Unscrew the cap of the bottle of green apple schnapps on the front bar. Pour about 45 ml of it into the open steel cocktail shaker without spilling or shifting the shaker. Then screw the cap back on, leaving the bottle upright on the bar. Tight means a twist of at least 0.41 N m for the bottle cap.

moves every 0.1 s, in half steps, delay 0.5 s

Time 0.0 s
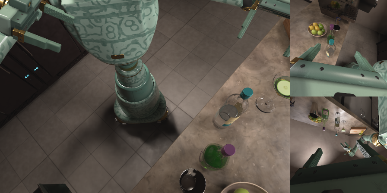C566 R442590337584552487500526597110e353619339 L566609332459564435415498553110e585634408

hold
Le502496508
Le504488519
Le506482525
R499498502 Le505482529
Le505482527
L499498502e503484521
Le503482521
L497498498499500502500e503482518
L475488480489504507500e501492506
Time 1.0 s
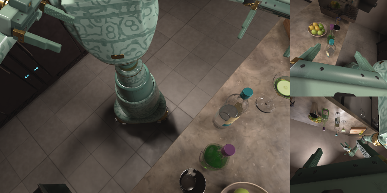C566 R442590337584552487500526597110e353619339 L566609332459564436415498553110e586630413

L447476457474510515500e499506490
L419476440466514521500e497516489
L399482435465520525500
L386496441465524530500
L379508448466522535500
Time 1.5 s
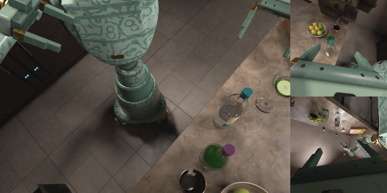C566 R442589337584552487500526597110e353619339 L562607329455559433417499555110e586626417

L381522456468518539500
L384534458470514540500
L396552459473506542500
L411566461478496543500
L432584462481482538500e432622488
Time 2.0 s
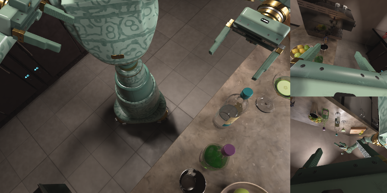C566 R442590337584552487500526597110e353619339 L533606313431522431429497570110e586630412

L457598464487468532500e427608507
L482602468495458523500e460558515
L501602472501454513500e502496504
L518602476508450503500e518476490
L534608476514446497500e500498486
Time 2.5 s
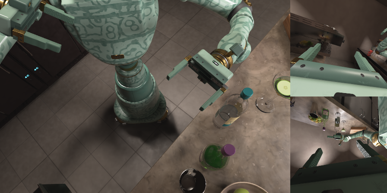C566 R442590336584552487500525597110e353619339 L511624301435481427428487568110e574655405

L543610477522444490500e480522487
L542600482526444488500e465536488
L545592485529444487500
L545582488533446488500
L543570492534446491500
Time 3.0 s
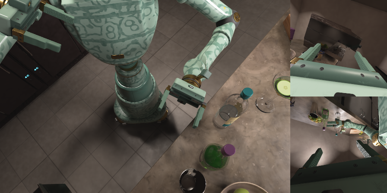C566 R442590337584552487500526597110e353619339 L513650294471480406408479533110e570661405

L539558494535446493500
L534544495535450496500
L525530497532454499500
L519518500525460501500
L512508500518470504500
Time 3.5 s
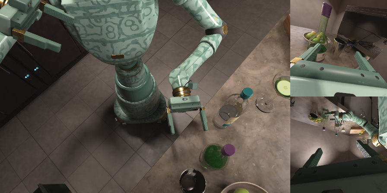C566 R442589337584552487500526597110e353619339 L526675290522508403403487477110e557673401

L504502500512482503500
hold
L502498501
L502498501499498502500
hold
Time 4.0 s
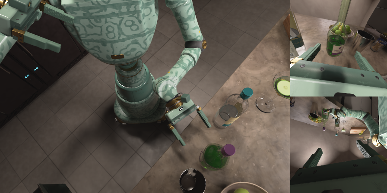C566 R442590337584552487500526597110e353619339 L532683289556532424420499440110e536682393

hold
L520506479
L541514457
L551522445
L553526439500502500500
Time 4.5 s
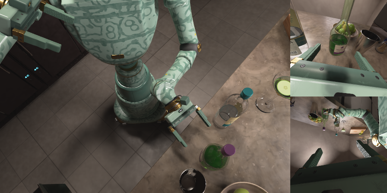C566 R442589337584552487500526597110e353619339 L532683290559534427422500437110e533683391

L549526441
L543522449
L533518459500500500500
L525512471
L512506484
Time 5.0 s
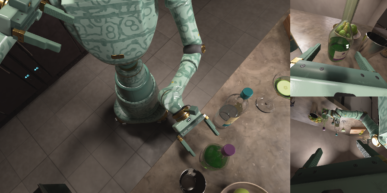C566 R442590336584552487500526597110e353619339 L544689276559534427422500437110e538679384

hold
hold
L499500502500500500460
L502500501500500500460
L500500500500500500460
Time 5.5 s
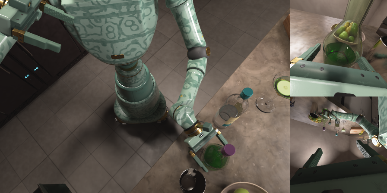C566 R442590336584552487500526597110e353619339 L551693268559534427422500437110e540675377

L503498502500500500490
L503498502500500500490
L503498502500500500490
L502498501
hold
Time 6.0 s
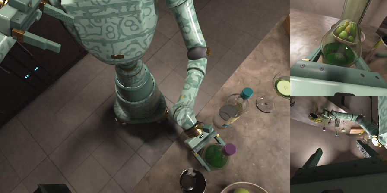C566 R442590336584552487500526597110e353619339 L550693268559534427422500437090e540675377

hold
hold
hold
R511510490531522503460 L502472501
R521520478562546503460 L498446503499502502500
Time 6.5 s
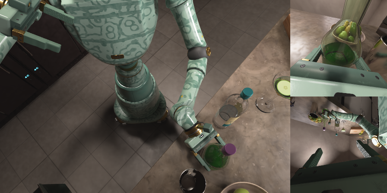C566 R442590337584552487500526597110e353619339 L551693268559534427422500438090e540675378

R528524470570556506463 L477440521493510503500
R530528467567560509500 L453450546491518504500
R533532462565564513500e546478479 L438470558488524504500
R536536457563570513500e555474480 L431486558488528504500
R540538454558574513500e556472483 L423494548488528500500
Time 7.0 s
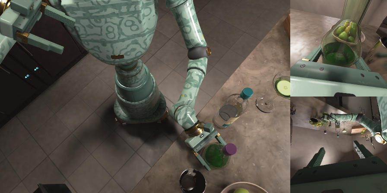C566 R445593333580558485521496598070e355618337 L550687269557535426421499439090e541674378

R539538453554576512500e559472485 L415488534490528494500
R537538452549578512500 L406486522490528489500
R537536452545582511500 L405480512491526485500
R538536455540586511500e560466495 L406478503490524482500
R536536457535588508500e560462498 L408476497491524480500
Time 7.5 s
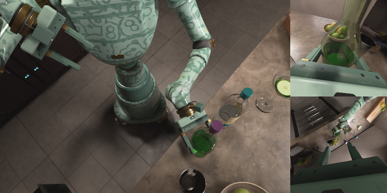C566 R455601322563575481570456555055e369611332 L534682282539530413410493458090e548677392

R534536460530586505500e553466502 L409478495493524481500
R529534464527586503500e552470504 L410478493491522480500
R522532472524588496500e540484504 L414478494491520480500
R517532480522588488500e525496501 L425480496493518484500
R512528489519584481500e510510499 L440482498494514487500
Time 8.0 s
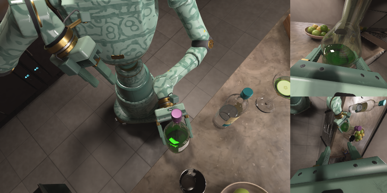C566 R466613307534591477583459461055e385603330 L506679284518518403402507483090e545678391

R506524494517580480500e506512499 L455486500495510490500
R503514499515562483500e501510498 L476492501499506494500
R502504501509542489500 L493492500
R501498503503520495500
R500500504501506498500
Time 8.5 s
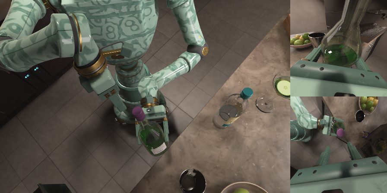C566 R472622301523594476522471407055e395599331 L486675282505510401402522497090e539677383

hold
hold
R499498502
hold
R498496503 L500494504
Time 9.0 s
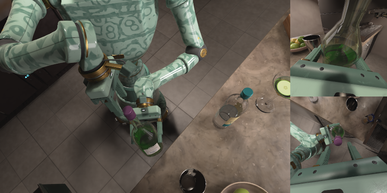C566 R472623301523594475494476403055e395601330 L485675282503510401403523499090e538678382

R497496505
hold
L499494502
hold
R501500503500502500500
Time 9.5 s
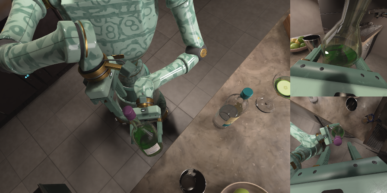C566 R472623301523594475495476403055e395601330 L485675282503510401403523499090e538678382

R503504502502510497500
R503510502506520494500e504506498
R504514500507526493500e498502499
R506516501507528493500 L501494503497500501500
R506518501507530493500
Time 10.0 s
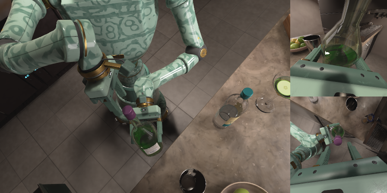C566 R472623301523594475494476403055e395601330 L485675282503510401403523499090e538678382

R506520501507528493500
R508526498506520494500 L499496502
R508532495502512497500
R508530495
R507522497
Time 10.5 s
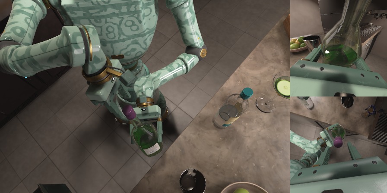C566 R474628300523594476467484407055e396603330 L485674282503510401403523499090e538678382

R502512501500500500500
R499504502
hold
R499498502500500500460
R499498502500500500460
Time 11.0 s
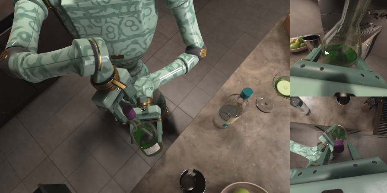C566 R476635299523594476459487410055e397609330 L485675282503510401403523499090e538678382

R501498503500500500460
hold
R498498503499496502500
R498498503494478506500
R499498502491454511500 L499496502499502497500
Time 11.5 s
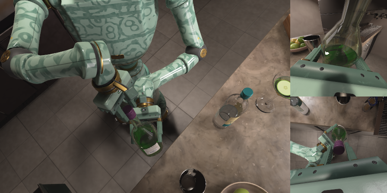C566 R476636299523594476459487410033e397610330 L485675282503510401403523499091e538678382

R499496502483424520500 L496496502501506498500
R500496504477402526500 L496496502501508498500
R501496506474392526500 L499494502499508497500
R501496506475394525500
R500496504477396526500
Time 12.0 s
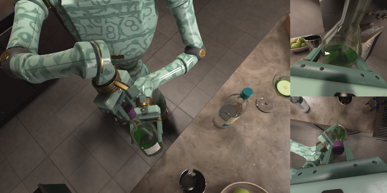C566 R475636299523594476474483405033e397609330 L485675282506509401403523497090e537678382

R498496503477396526500 L499496502
R500496504477396526500 L499496502
R500496504477396526500e496486502
R500496504477396526500
R500496504477396526500
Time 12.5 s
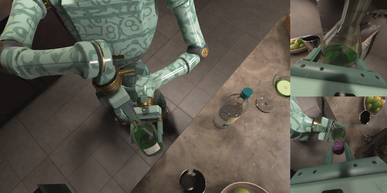C566 R476636299522595476566468433033e395601330 L485674282501509400403524501090e540677382

R498496503477396526500
R498496503477396526500
R500496504479396527500
R500496504479396527500
R499496506477396526500
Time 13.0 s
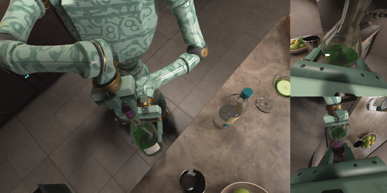C566 R476635299522594475592488536033e394595331 L485674282502509400403524501090e540677382

R497494505477396526500
R497494505479396527500
R498494503479396527500
R498496503479398527500
R498494503479398527500e501492503
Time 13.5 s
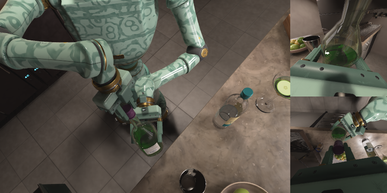C566 R476635299522594475519521596033e393590333 L485674282502510400403525500090e539677382

R498494503476396527500
R498494503476396527500
R498494503479398527500
R498494503480404525500
R498494503486440515500
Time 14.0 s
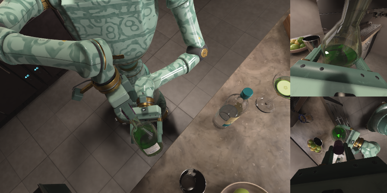C566 R476635299523594475434534567033e393586334 L485674282502510401403524501090e539677382

R498494503496478507500
hold
hold
R499498502500500500500
hold
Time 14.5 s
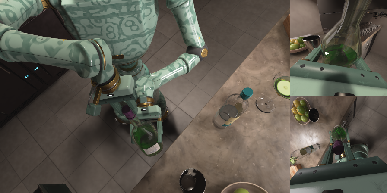C566 R475635299523594476403520486033e393583335 L485674282502511401403524501090e539677382

hold
hold
R499498502
hold
hold
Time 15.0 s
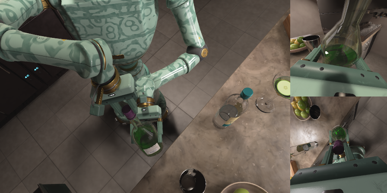C566 R476635299523594476403520485033e394583335 L485675282502511401403524501090e539677382

hold
hold
hold
hold
hold
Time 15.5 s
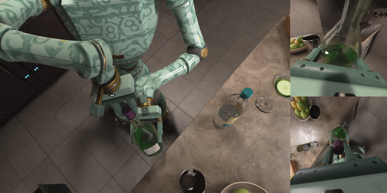C566 R476635299523594476403520486033e394584335 L485675282502511401403524501090e539677382

hold
R499498502500500500513
hold
hold
R500500504 L501496503500498500500
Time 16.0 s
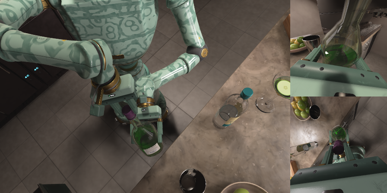C566 R476635299523594476403520486033e394583335 L485675282502511401403524501090e539677382

R500498504505520496500
R500496504515560483500
R500494504522590476500
R500496504523600474500 L499494502497498501500
R501498503523602474500
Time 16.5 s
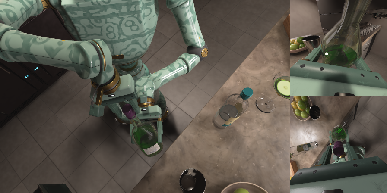C566 R475635299523594476403520486046e394583335 L485675282502510401403524500090e539677382

R499500502523602474500
R499498502523602474500
R501498503524600473500
R501500503524602473500
R501500503523602474500e501520494
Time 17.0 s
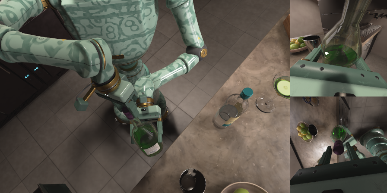C566 R475635299522594476436533569046e394585334 L485674282503509400403523499090e539678382

R501500503523602474500
R501498503523600474500
R501498503523602474500
R501500503523602474500
R501500503522590476500
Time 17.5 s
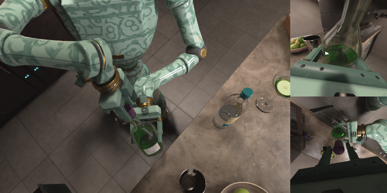C566 R476635299522595476520520596046e394589333 L485674282503509400403523499090e539678382

R499498502516566482500
R499498502509540489460
R499498502504518498460
R501500503500504500467
hold
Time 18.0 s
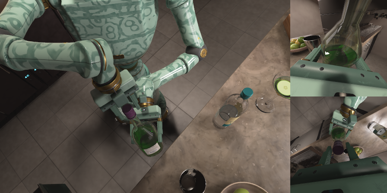C566 R476635299523595477591488541046e394593332 L485674282503509400403523499090e539678382

R498498503494478506500
R498498503485436517500
R500498504477404526500
R501496503473394528500
R501496503474394526500
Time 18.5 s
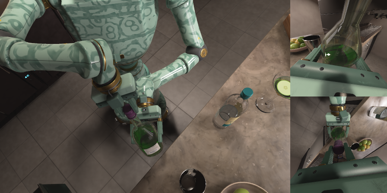C566 R476635299523594476596483522033e394594332 L485675282503509400403523499090e539678382

R499496502474392526500
R499496502474392526500e498490503
R501496503474392526500
R501496503474390526500
R501494503474390526500
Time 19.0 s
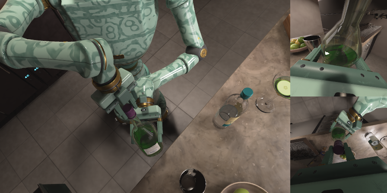C566 R476635299522595476548511587033e394589333 L485674282503509400403523499090e539678382

R501494503473392524500 L498496503
R501494503475392525500
R499494502475390525500
R501494503475390525500
R500492504478412520500
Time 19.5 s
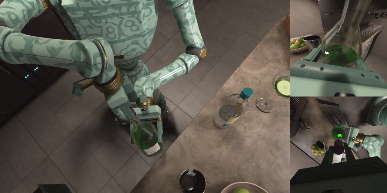C566 R476634299521595476438532571033e395585334 L485674282504510401403523499090e538678382

R498492503489456510500
R498492503
hold
hold
hold
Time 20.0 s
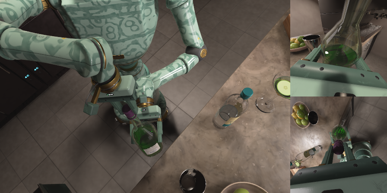C566 R476633299523594476403520487033e394582336 L485675282503510401403523499090e538678382

R496484507
R493468512
R489454514
R489450514
R491468511
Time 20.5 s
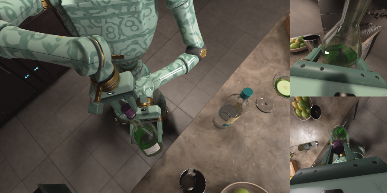C566 R476633299523594476403520486033e394582336 L485675282503510401403523499090e538678382

R497488505
hold
hold
L500498500506500506500
L501502498512500515500
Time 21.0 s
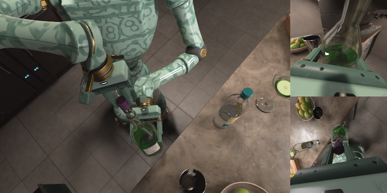C566 R473623302523594476403520486033e392576338 L485674282503509400403523499090e538678382

L504504498518500521500
L504506498521500523500
L504506498523500524500
L501506498523500524500
L501506498522498525500
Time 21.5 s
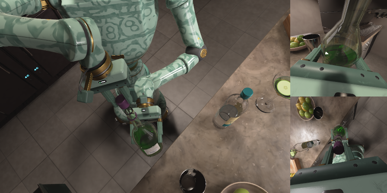C566 R473623302523594476403520486033e392576338 L485676281502517401401516500090e538678382

L502506497522498525500
L504506498523500524500
L503504499523500524500
L503506499522500525500
L500506500522500525500
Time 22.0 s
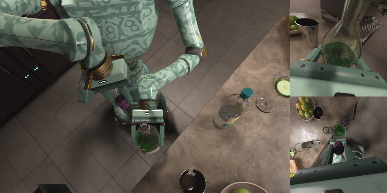C566 R473623302523594476403520486033e392576338 L486679280496539408400491501090e537678380

L501504498523498524500
L501502498523498524500
L500502500522500525500
L502500501522500525500
L502500501523500524500
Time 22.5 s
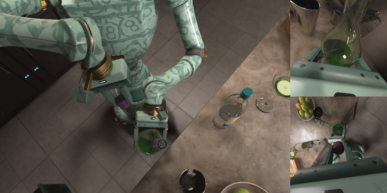C566 R473623302523594476403520486033e392576338 L487682279485555418405470497090e538676377

L499500502523500524500
L499496502522498525500
L498496503524498527500
L498492503525500525500
L498488503523500524500
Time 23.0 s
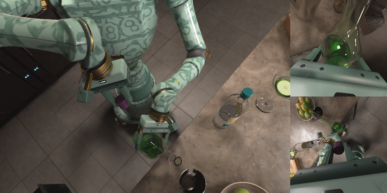C566 R473623302523594476403520486033e392576338 L487684278470567432415449487090e539673373

L497482505522500525500
L493476507522500525500e497490486
L491472511520500522500e496490488
L490468513516498520500e502488489
L491472511514498516500
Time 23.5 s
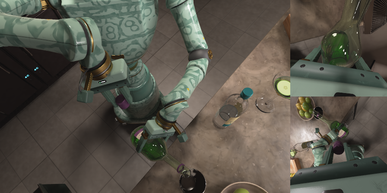C566 R473623302523594476403520486033e392576338 L486684278451571450431433472090e540669369

L495478508508500510500
L497486505504500505500
hold
hold
hold
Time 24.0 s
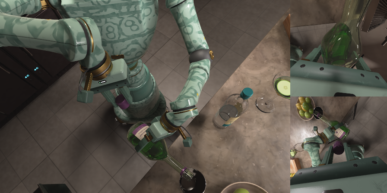C566 R473623302523594476403520486033e392576338 L483678280439569461444427460090e540666366

L500486504504500505500
L498476503510500511500
L498474503509500513500
L498476503506500509500
L500480504505500508500
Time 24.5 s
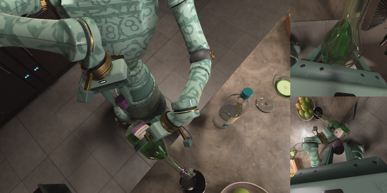C566 R473623302523594476403520486033e392576338 L483677281438568462445427459090e541666365

L500482504506500506500
hold
hold
L501494503499500502500
hold
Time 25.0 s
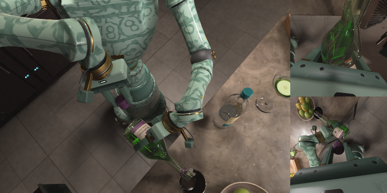C566 R473623302523594476403520486033e392576338 L482673281432565467451426454090e541664363

hold
hold
hold
hold
hold
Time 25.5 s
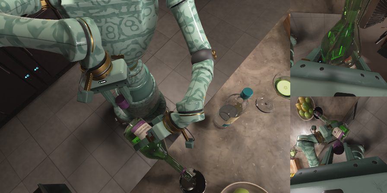C566 R473623302523594476403520486033e392576338 L483672281431565468453426453090e542663363

hold
hold
hold
hold
hold
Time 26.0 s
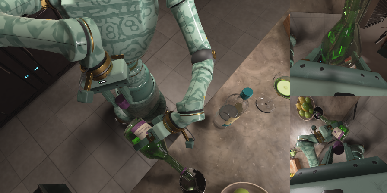C566 R473623302523594476403520486033e392576338 L483672281431565468452426453090e542663363

hold
hold
hold
hold
hold
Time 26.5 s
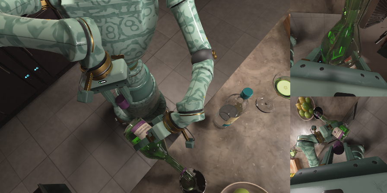C566 R473623302523594476403520486033e392576338 L483672281431565468452426453090e542663363

hold
hold
hold
L501490503501500503500
L501486503502500504500
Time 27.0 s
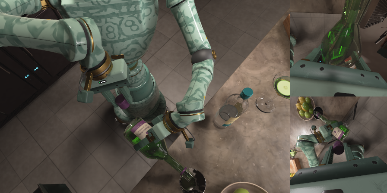C566 R473623302523594476403520486033e392576338 L483672281431565468452426453090e542663363

hold
hold
hold
hold
hold
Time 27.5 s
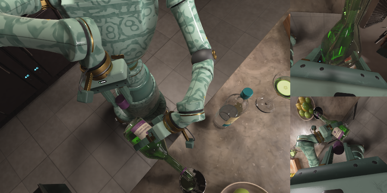C566 R473623302523594476403520486033e392576338 L483671281430564469453426452090e542663363

hold
hold
hold
hold
hold
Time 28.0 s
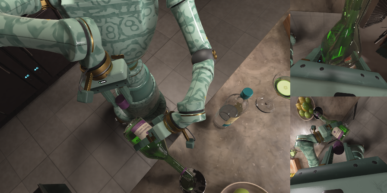C566 R473623302523594476403520486033e392576338 L483671281430564469453426452090e542663363

hold
hold
hold
hold
hold
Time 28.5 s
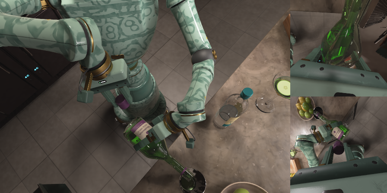C566 R473623302523594476403520486033e392576338 L483671281430564469454426452090e542663363

hold
hold
hold
hold
hold
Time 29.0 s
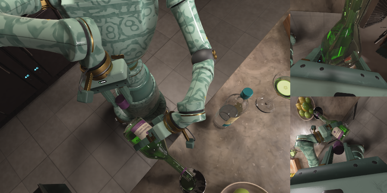C566 R473623302523594476403520486033e392576338 L483671281430564469454426452090e542663363

hold
hold
hold
hold
hold
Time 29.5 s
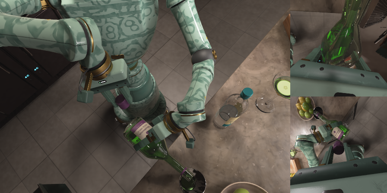C566 R473623302523594476403520486033e392576338 L483671281430564469454426452090e542663363

hold
hold
hold
hold
hold
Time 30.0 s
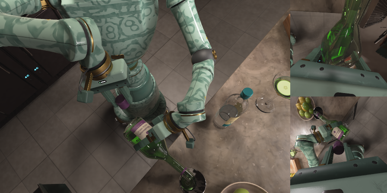C566 R473623302523594476403520486033e392576338 L483671281430564469454426452090e542663363

hold
hold
hold
hold
hold
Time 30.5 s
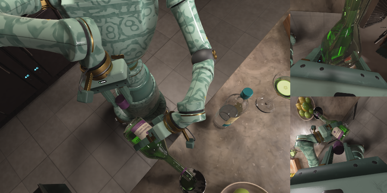C566 R473623302523594476403520486033e392576338 L483671281430564469454426452090e542663363

hold
hold
hold
hold
L499498502498500499500
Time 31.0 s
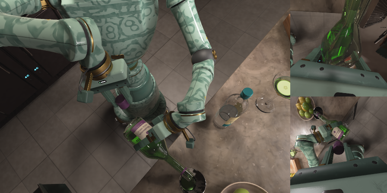C566 R473623302523594476403520486033e392576338 L483671281430564469454426452090e542663363

L502518501490500489500
L506536499482500479500
L506534499481500481500
L506524499485500486500
L510524495485500483500
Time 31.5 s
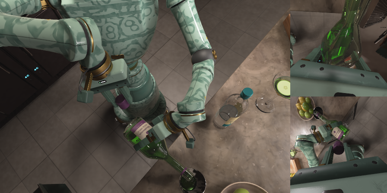C566 R473623302523594476403520486033e392576338 L483672281431565468452426453090e542663363

L515526491480500476500
L513522494478500475500
L509512496477502476500e492518516
L506504499475502475500e492518516
L502498504475500475500
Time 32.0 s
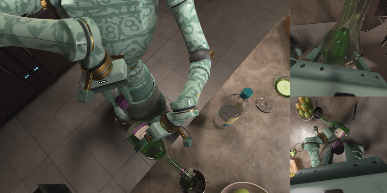C566 R473623302523594476403520486033e392576338 L485682279444570456438429465090e540667367

L501492506475500475500
L501490506477500476500
L500488504477500476500
L500488504477502476500
L499486506477502476500
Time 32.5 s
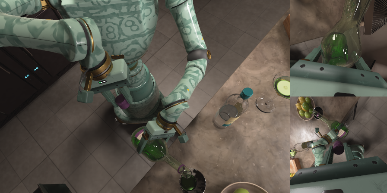C566 R473623302523594476403520486033e392576338 L487685278461571441423440479090e539672371

L499486506475500475500
L497486508475500475500
L497484508477500476500
L500484507477500476500
L497484508475502475500
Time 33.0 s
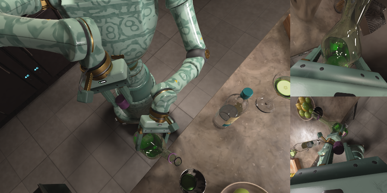C566 R473623302523594476403520486033e392576338 L487683278477563426410457492090e539674375

L497484508475502475500e495510516
L497484508477500476500e493510515
L496484507477500476500
L497484508475500475500
L497484508475500475500
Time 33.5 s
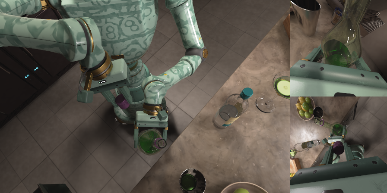C566 R473623302523594476403520486033e392576338 L487680280492546412402482500090e538676378

L497482508475500475500
L497482508477500476500
L495486508480502478500
L496488507485502483500
L500488504487500487500
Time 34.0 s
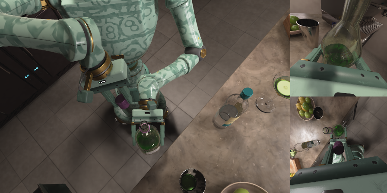C566 R473623302523594476403520486033e392576338 L486677281501526403400507501090e537678382

hold
hold
hold
L499494502498500499500
hold
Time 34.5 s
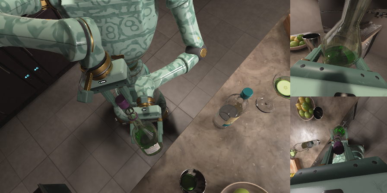C566 R473623302523594476403520486033e392576338 L485675282503511401403523499090e538678383

hold
hold
hold
hold
hold
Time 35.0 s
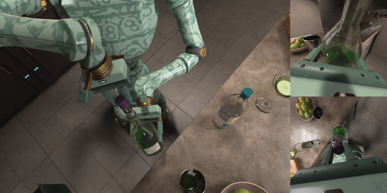C566 R473623302523594476403520486033e392576338 L485674282503510401403524499090e538678383

hold
hold
hold
hold
hold
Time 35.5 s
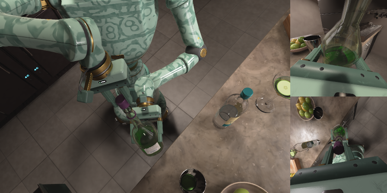C566 R473623302523594476403520486033e392576338 L485674282503510401403523499090e538678383

hold
hold
L501496503
hold
hold
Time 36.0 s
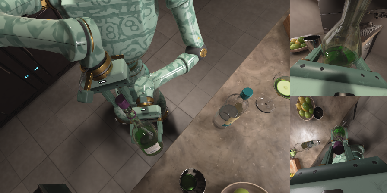C566 R473623302523594476403520486033e392576338 L485674282503510401403523499090e538678383

hold
hold
hold
hold
hold
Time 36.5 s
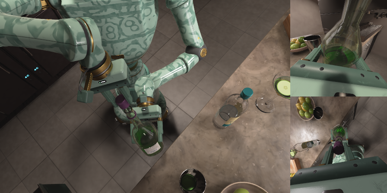C566 R473623302523594476403520486033e392576338 L485674282503510401403523499090e539678383

hold
R500512500
R503524499
R503524499
R503514499
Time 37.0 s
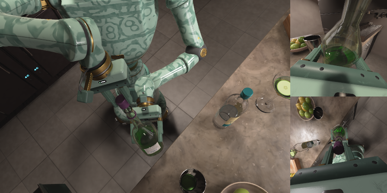C566 R473623302523594476403520486033e392576338 L485674282503510401403523499090e539678383

R502506501
hold
hold
hold
hold
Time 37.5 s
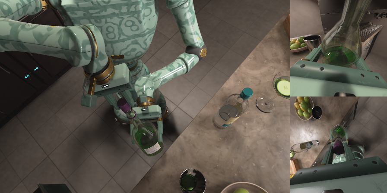C566 R474628301523594476403520486033e392578337 L485674282503510401403523499090e539678383

R499500502
R499502502
R502506501
R502508501
R502508501
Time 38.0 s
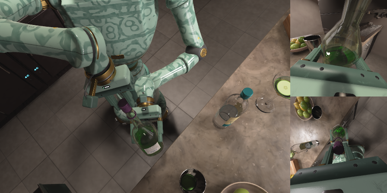C566 R474628301523594476403520486033e392578337 L485674282503510401403523499090e539678383

R502508501
R503510499
R501510498
R501508498
R502508501
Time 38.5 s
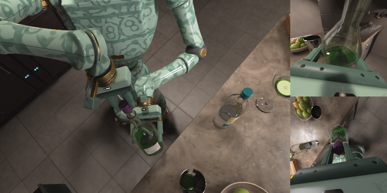C566 R475630301523594476403520486033e393580336 L485674282503510401403523499090e539678383

R502510501
R503510499
R503508499
R503508499
R502508501
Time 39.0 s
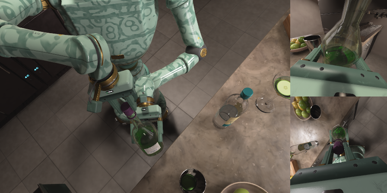C566 R475633300523594476403520486033e393581336 L485674282503510401403523499090e539678383

R499498502500500500500 L499496502
R498496503
hold
R501498503
R501498503 L501496503
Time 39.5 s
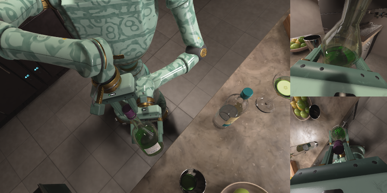C566 R476635299522595476403519486033e394582335 L485675282503510401403524499090e539678383

hold
hold
hold
R499500502502506497500
R501500503510542487500
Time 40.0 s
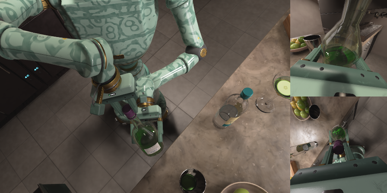C566 R476635299522595476403519486033e394582335 L485675282503510401403524499090e539678383

R501500503519582477500
R501500503524600473500
R499500502524604473500
R499500502524604473500
R499500502524602473500
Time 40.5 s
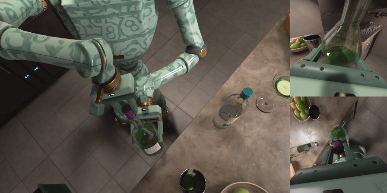C566 R476635299522595476403523500033e394583335 L485675282503510401403524499090e539678383

R499500502524604473500
R499502502524604473500
R499502502526604474500
R499502502525602475500e503516495
R501500503525602475500
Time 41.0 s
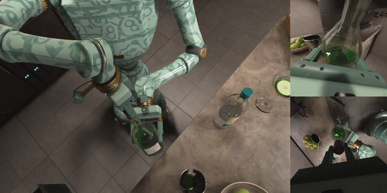C566 R476635299523594476464531588033e394585334 L485675282503510401403524499090e539678383

R500502504526604474500
R500502504526604474500
R498502503526604474500
R498502503526604474500
R500502504528604475500e506524494
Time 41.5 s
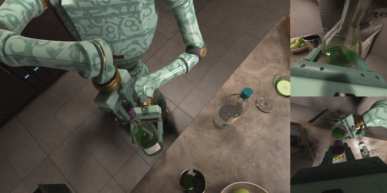C566 R476635299523594476561506579033e394589333 L485675282503510401403524499090e539678383

R500502504528602475500
R500502504526602474500
R500502504526602474500
R500502504529602473500
R502504504529604473500
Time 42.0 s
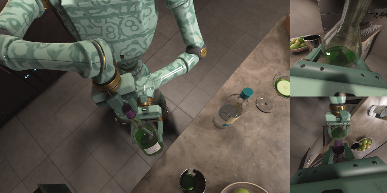C566 R476635299523594475596474491033e394593332 L485675282503510401403524499090e539678383

R502502504527604472500
R501502506527602472500
R500502504526594474500
R501502503515558483500
R501502503507520493500
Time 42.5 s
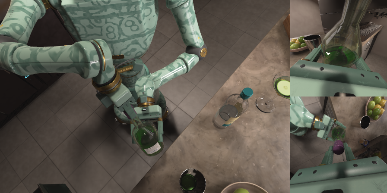C566 R476636299523594476544468416033e395599331 L485675282503510401403523499090e539678383

hold
hold
hold
R502502504500498500513
hold
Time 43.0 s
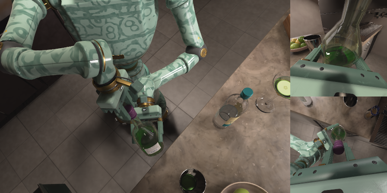C566 R476636299522594476478481404033e395603330 L485675282503510401403524499090e539678383

hold
hold
R498498503497478505500
R498498503486438515500
R499496502478406524500e496482502
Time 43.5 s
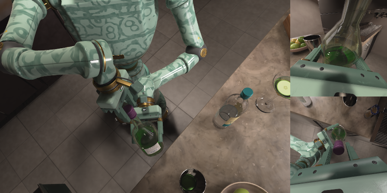C566 R476636299522594476478480404046e396603330 L485675282503510401403523499090e539678383

R499496502476396527500
R501498503474394526500
R501498503474394526500
R499498502474394526500
R499498502476396527500
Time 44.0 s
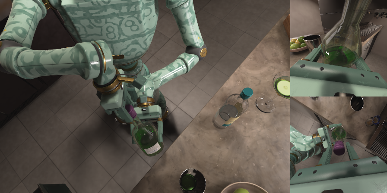C566 R476636299522595477531470410046e395601330 L485675282503510401403523499090e539678383

R499498502476396527500
R501498503474396526500
R500498504474394526500
R498496503476394527500
R499498502476394527500
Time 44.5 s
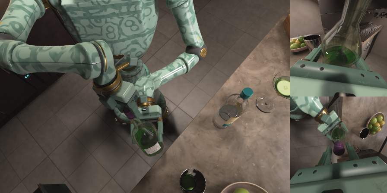C566 R476636299522595476594473478046e394594332 L485675282503510401403523499090e539678383

R501498503474394526500e499494502
R501498503474396526500
R499498502476394527500
R499498502478406524500
R499498502485432517500
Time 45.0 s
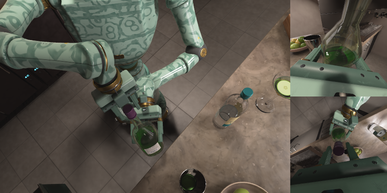C566 R476636299522595476569502572046e394589333 L485675282503510401403523499090e539678383

R499498502491460511460
R499498502495482504460
R500498504497496501464
R500498504500500500500
hold
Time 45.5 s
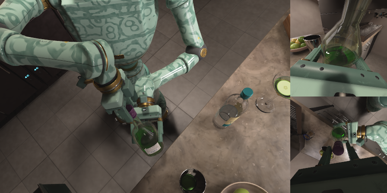C566 R476636299522595476483528594046e394587334 L485675282503510401403523499090e539678383

hold
hold
R499500502510544487500
R499500502521588478500
R499500502524602473500
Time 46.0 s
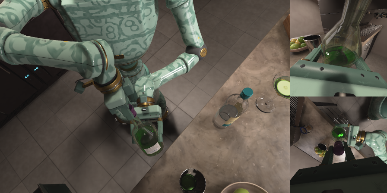C566 R476636299522594476478529593033e394586334 L485675282503510401403523499090e539678383

R501500503524602473500
R501500503524604473500
R501500503526604474500
R499500502526602474500
R499500502523600474500
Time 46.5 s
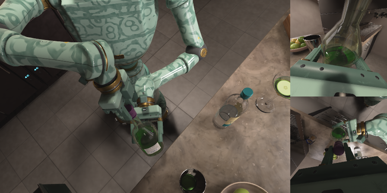C566 R476636299523594476541513590033e394588333 L485675282503510401403524499090e539678383

R498500503520586479500e503520495
R500500504518570483500
R501500503517560485500
R501500503516560486500
R498500503514560485500
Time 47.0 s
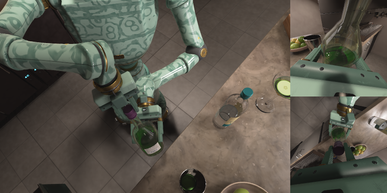C566 R476636299523594476597481517033e394592332 L485675282503510401403523499090e539678383

R498500503515560483500
R498500503517560485500
R500500504516560486500
R500500504516560486500
R499498502498486503500 L501496503
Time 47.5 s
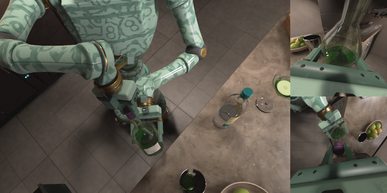C566 R476636299523594475588469463033e394596331 L485675282503510401403523499090e539678383

hold
L495496504500502500500
L498496503500506500500
hold
hold
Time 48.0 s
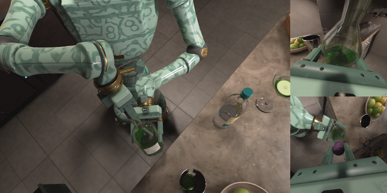C566 R476637299523594476570467436033e394598331 L485675282504510401403524498090e539678383

R499498502500504500500 L499494502
R498498503503518495500
R499498502505528492500
R499498502508534491500
R499498502506528494500
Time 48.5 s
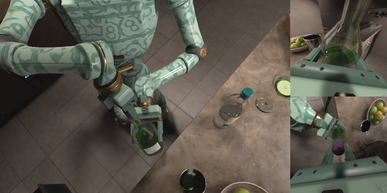C566 R476637299523594476571467437033e394598331 L485675282503511401403524499090e538678383

R499500502502514497500
hold
hold
R499498502
hold
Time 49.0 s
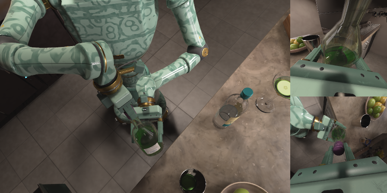C566 R476636299522594476555467423033e395598331 L485675282500511401403524502090e540677383

hold
hold
hold
hold
hold
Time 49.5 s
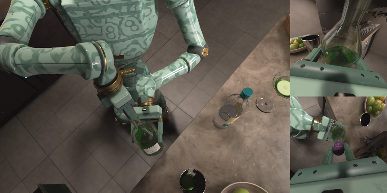C566 R476637299523594476555467423033e395598331 L485675282500511401403524502090e540677383

hold
L501496503496494502500
hold
hold
hold
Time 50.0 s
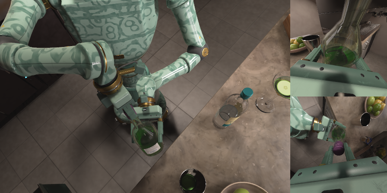C566 R476637299522594476555467423033e395598331 L485675282500511401403524502090e540677383

hold
hold
hold
hold
hold
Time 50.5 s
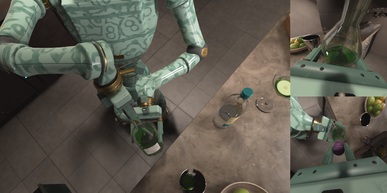C566 R476637299522594476555467423033e395599331 L485675282501511401403524501090e539678383

hold
R499498502501504498523 L501494503499496502500
hold
hold
L499494502498500499500
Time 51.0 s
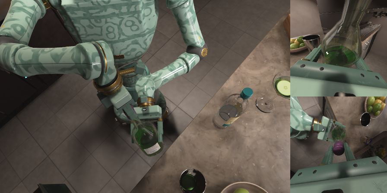C566 R476637299522594476554467423033e395599331 L485675282502511401403524501090e539678383

R500492504
R493464512
R479436522
R455432533
R436446542 L503496502
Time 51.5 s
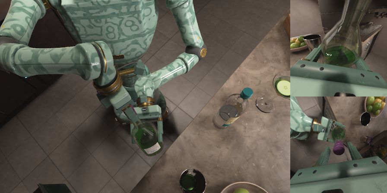C566 R476637299523594476553467422056e395599331 L485675282503510401403523499090e538678383

R425470545500500500500 L528504501502494504500
R422490541 L558514498508484510500
R437500533 L580520496511478512500
R455502526 L595522496512474515500
R477502514 L601524497514472516500
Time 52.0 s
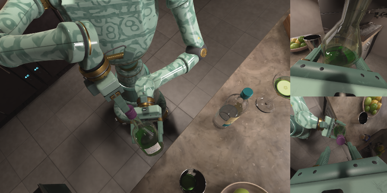C566 R465622306523594475553467422056e386591332 L486675282504511401403523499090e539678383

L605526497514470516500
L606522493511468516500
L605516488510468514500
R498498503 L603506482509466513500
L599496474504464509500
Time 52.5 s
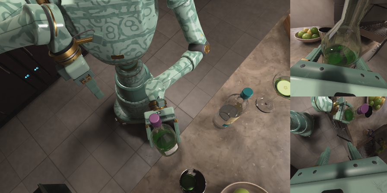C566 R453622312523594475553467422056e371591334 L511682281523525406403510479090e543678388

L593484464500464504500
L580478458496466500500
L556500467496474500500
L533528481496484500500
L513536494
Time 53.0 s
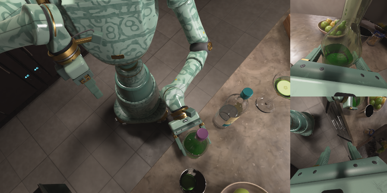C566 R453622313523594476553467422056e371591334 L540686275548536420414501449090e543677386

L500528500
L496514502501500498500
hold
L496498502500500500500
L498498503
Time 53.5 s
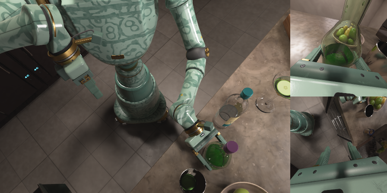C566 R453622312523594476553467422056e371591334 L551691268561534428424499435090e539676377

hold
L499496502
hold
hold
hold
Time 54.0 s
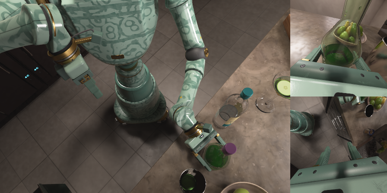C566 R453622312523594476553467422056e371591334 L551693268561534428424500435090e538676377

hold
hold
hold
hold
hold
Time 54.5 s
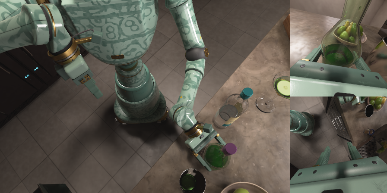C566 R453622312523594476553467422056e371591334 L551693268561534428424500435090e538676377

L499498502500500500519
hold
hold
hold
L495498508
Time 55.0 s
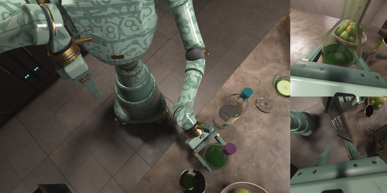C566 R453622312523594476553467422056e371591334 L551693268561534428424500435093e538676377

L478488528
L459478550
L446470563
L441468567
L444468567
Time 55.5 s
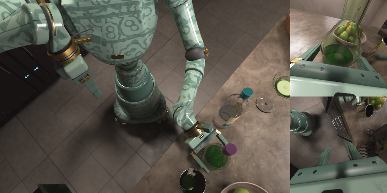C566 R452622313523594476553467422056e371591334 L551692269561534428424500435109e538676378

L451472559
L462478545
L474484531
L488492516
hold
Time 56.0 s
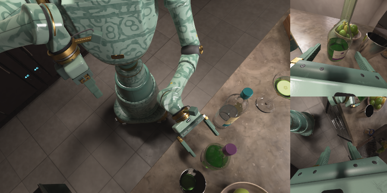C566 R452622313523594476553467422056e371591334 L537685285560534428423500436109e533683389

hold
hold
hold
L498500499
hold
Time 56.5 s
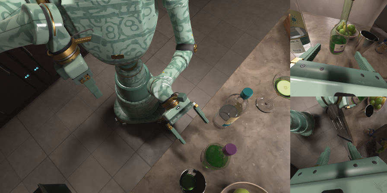C566 R452622313523594476553467422056e371591334 L531682292561534428424500435109e529685393

hold
hold
hold
hold
hold
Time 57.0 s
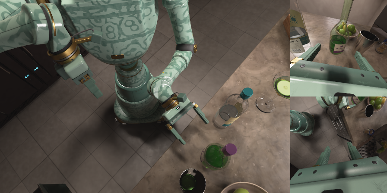C566 R452622313523594476553467422056e371591334 L531682292561534428424500435109e529685393

hold
hold
hold
hold
hold
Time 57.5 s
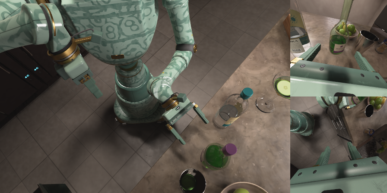C566 R452622313523594476553467422056e371591334 L531682292561534428424500435109e529685393

hold
hold
hold
hold
hold
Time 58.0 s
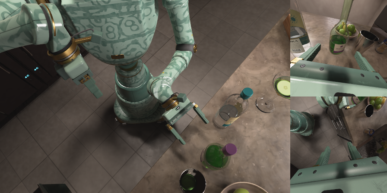C566 R452622313523594476553467422056e371591334 L531682292561534428424500435109e529685393

hold
hold
hold
hold
hold
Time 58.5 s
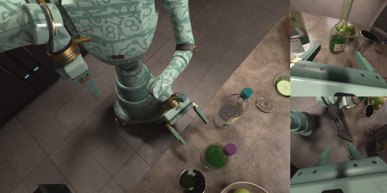C566 R452622313523594476553467422056e371591334 L531682292561534428424500435109e529685393

done
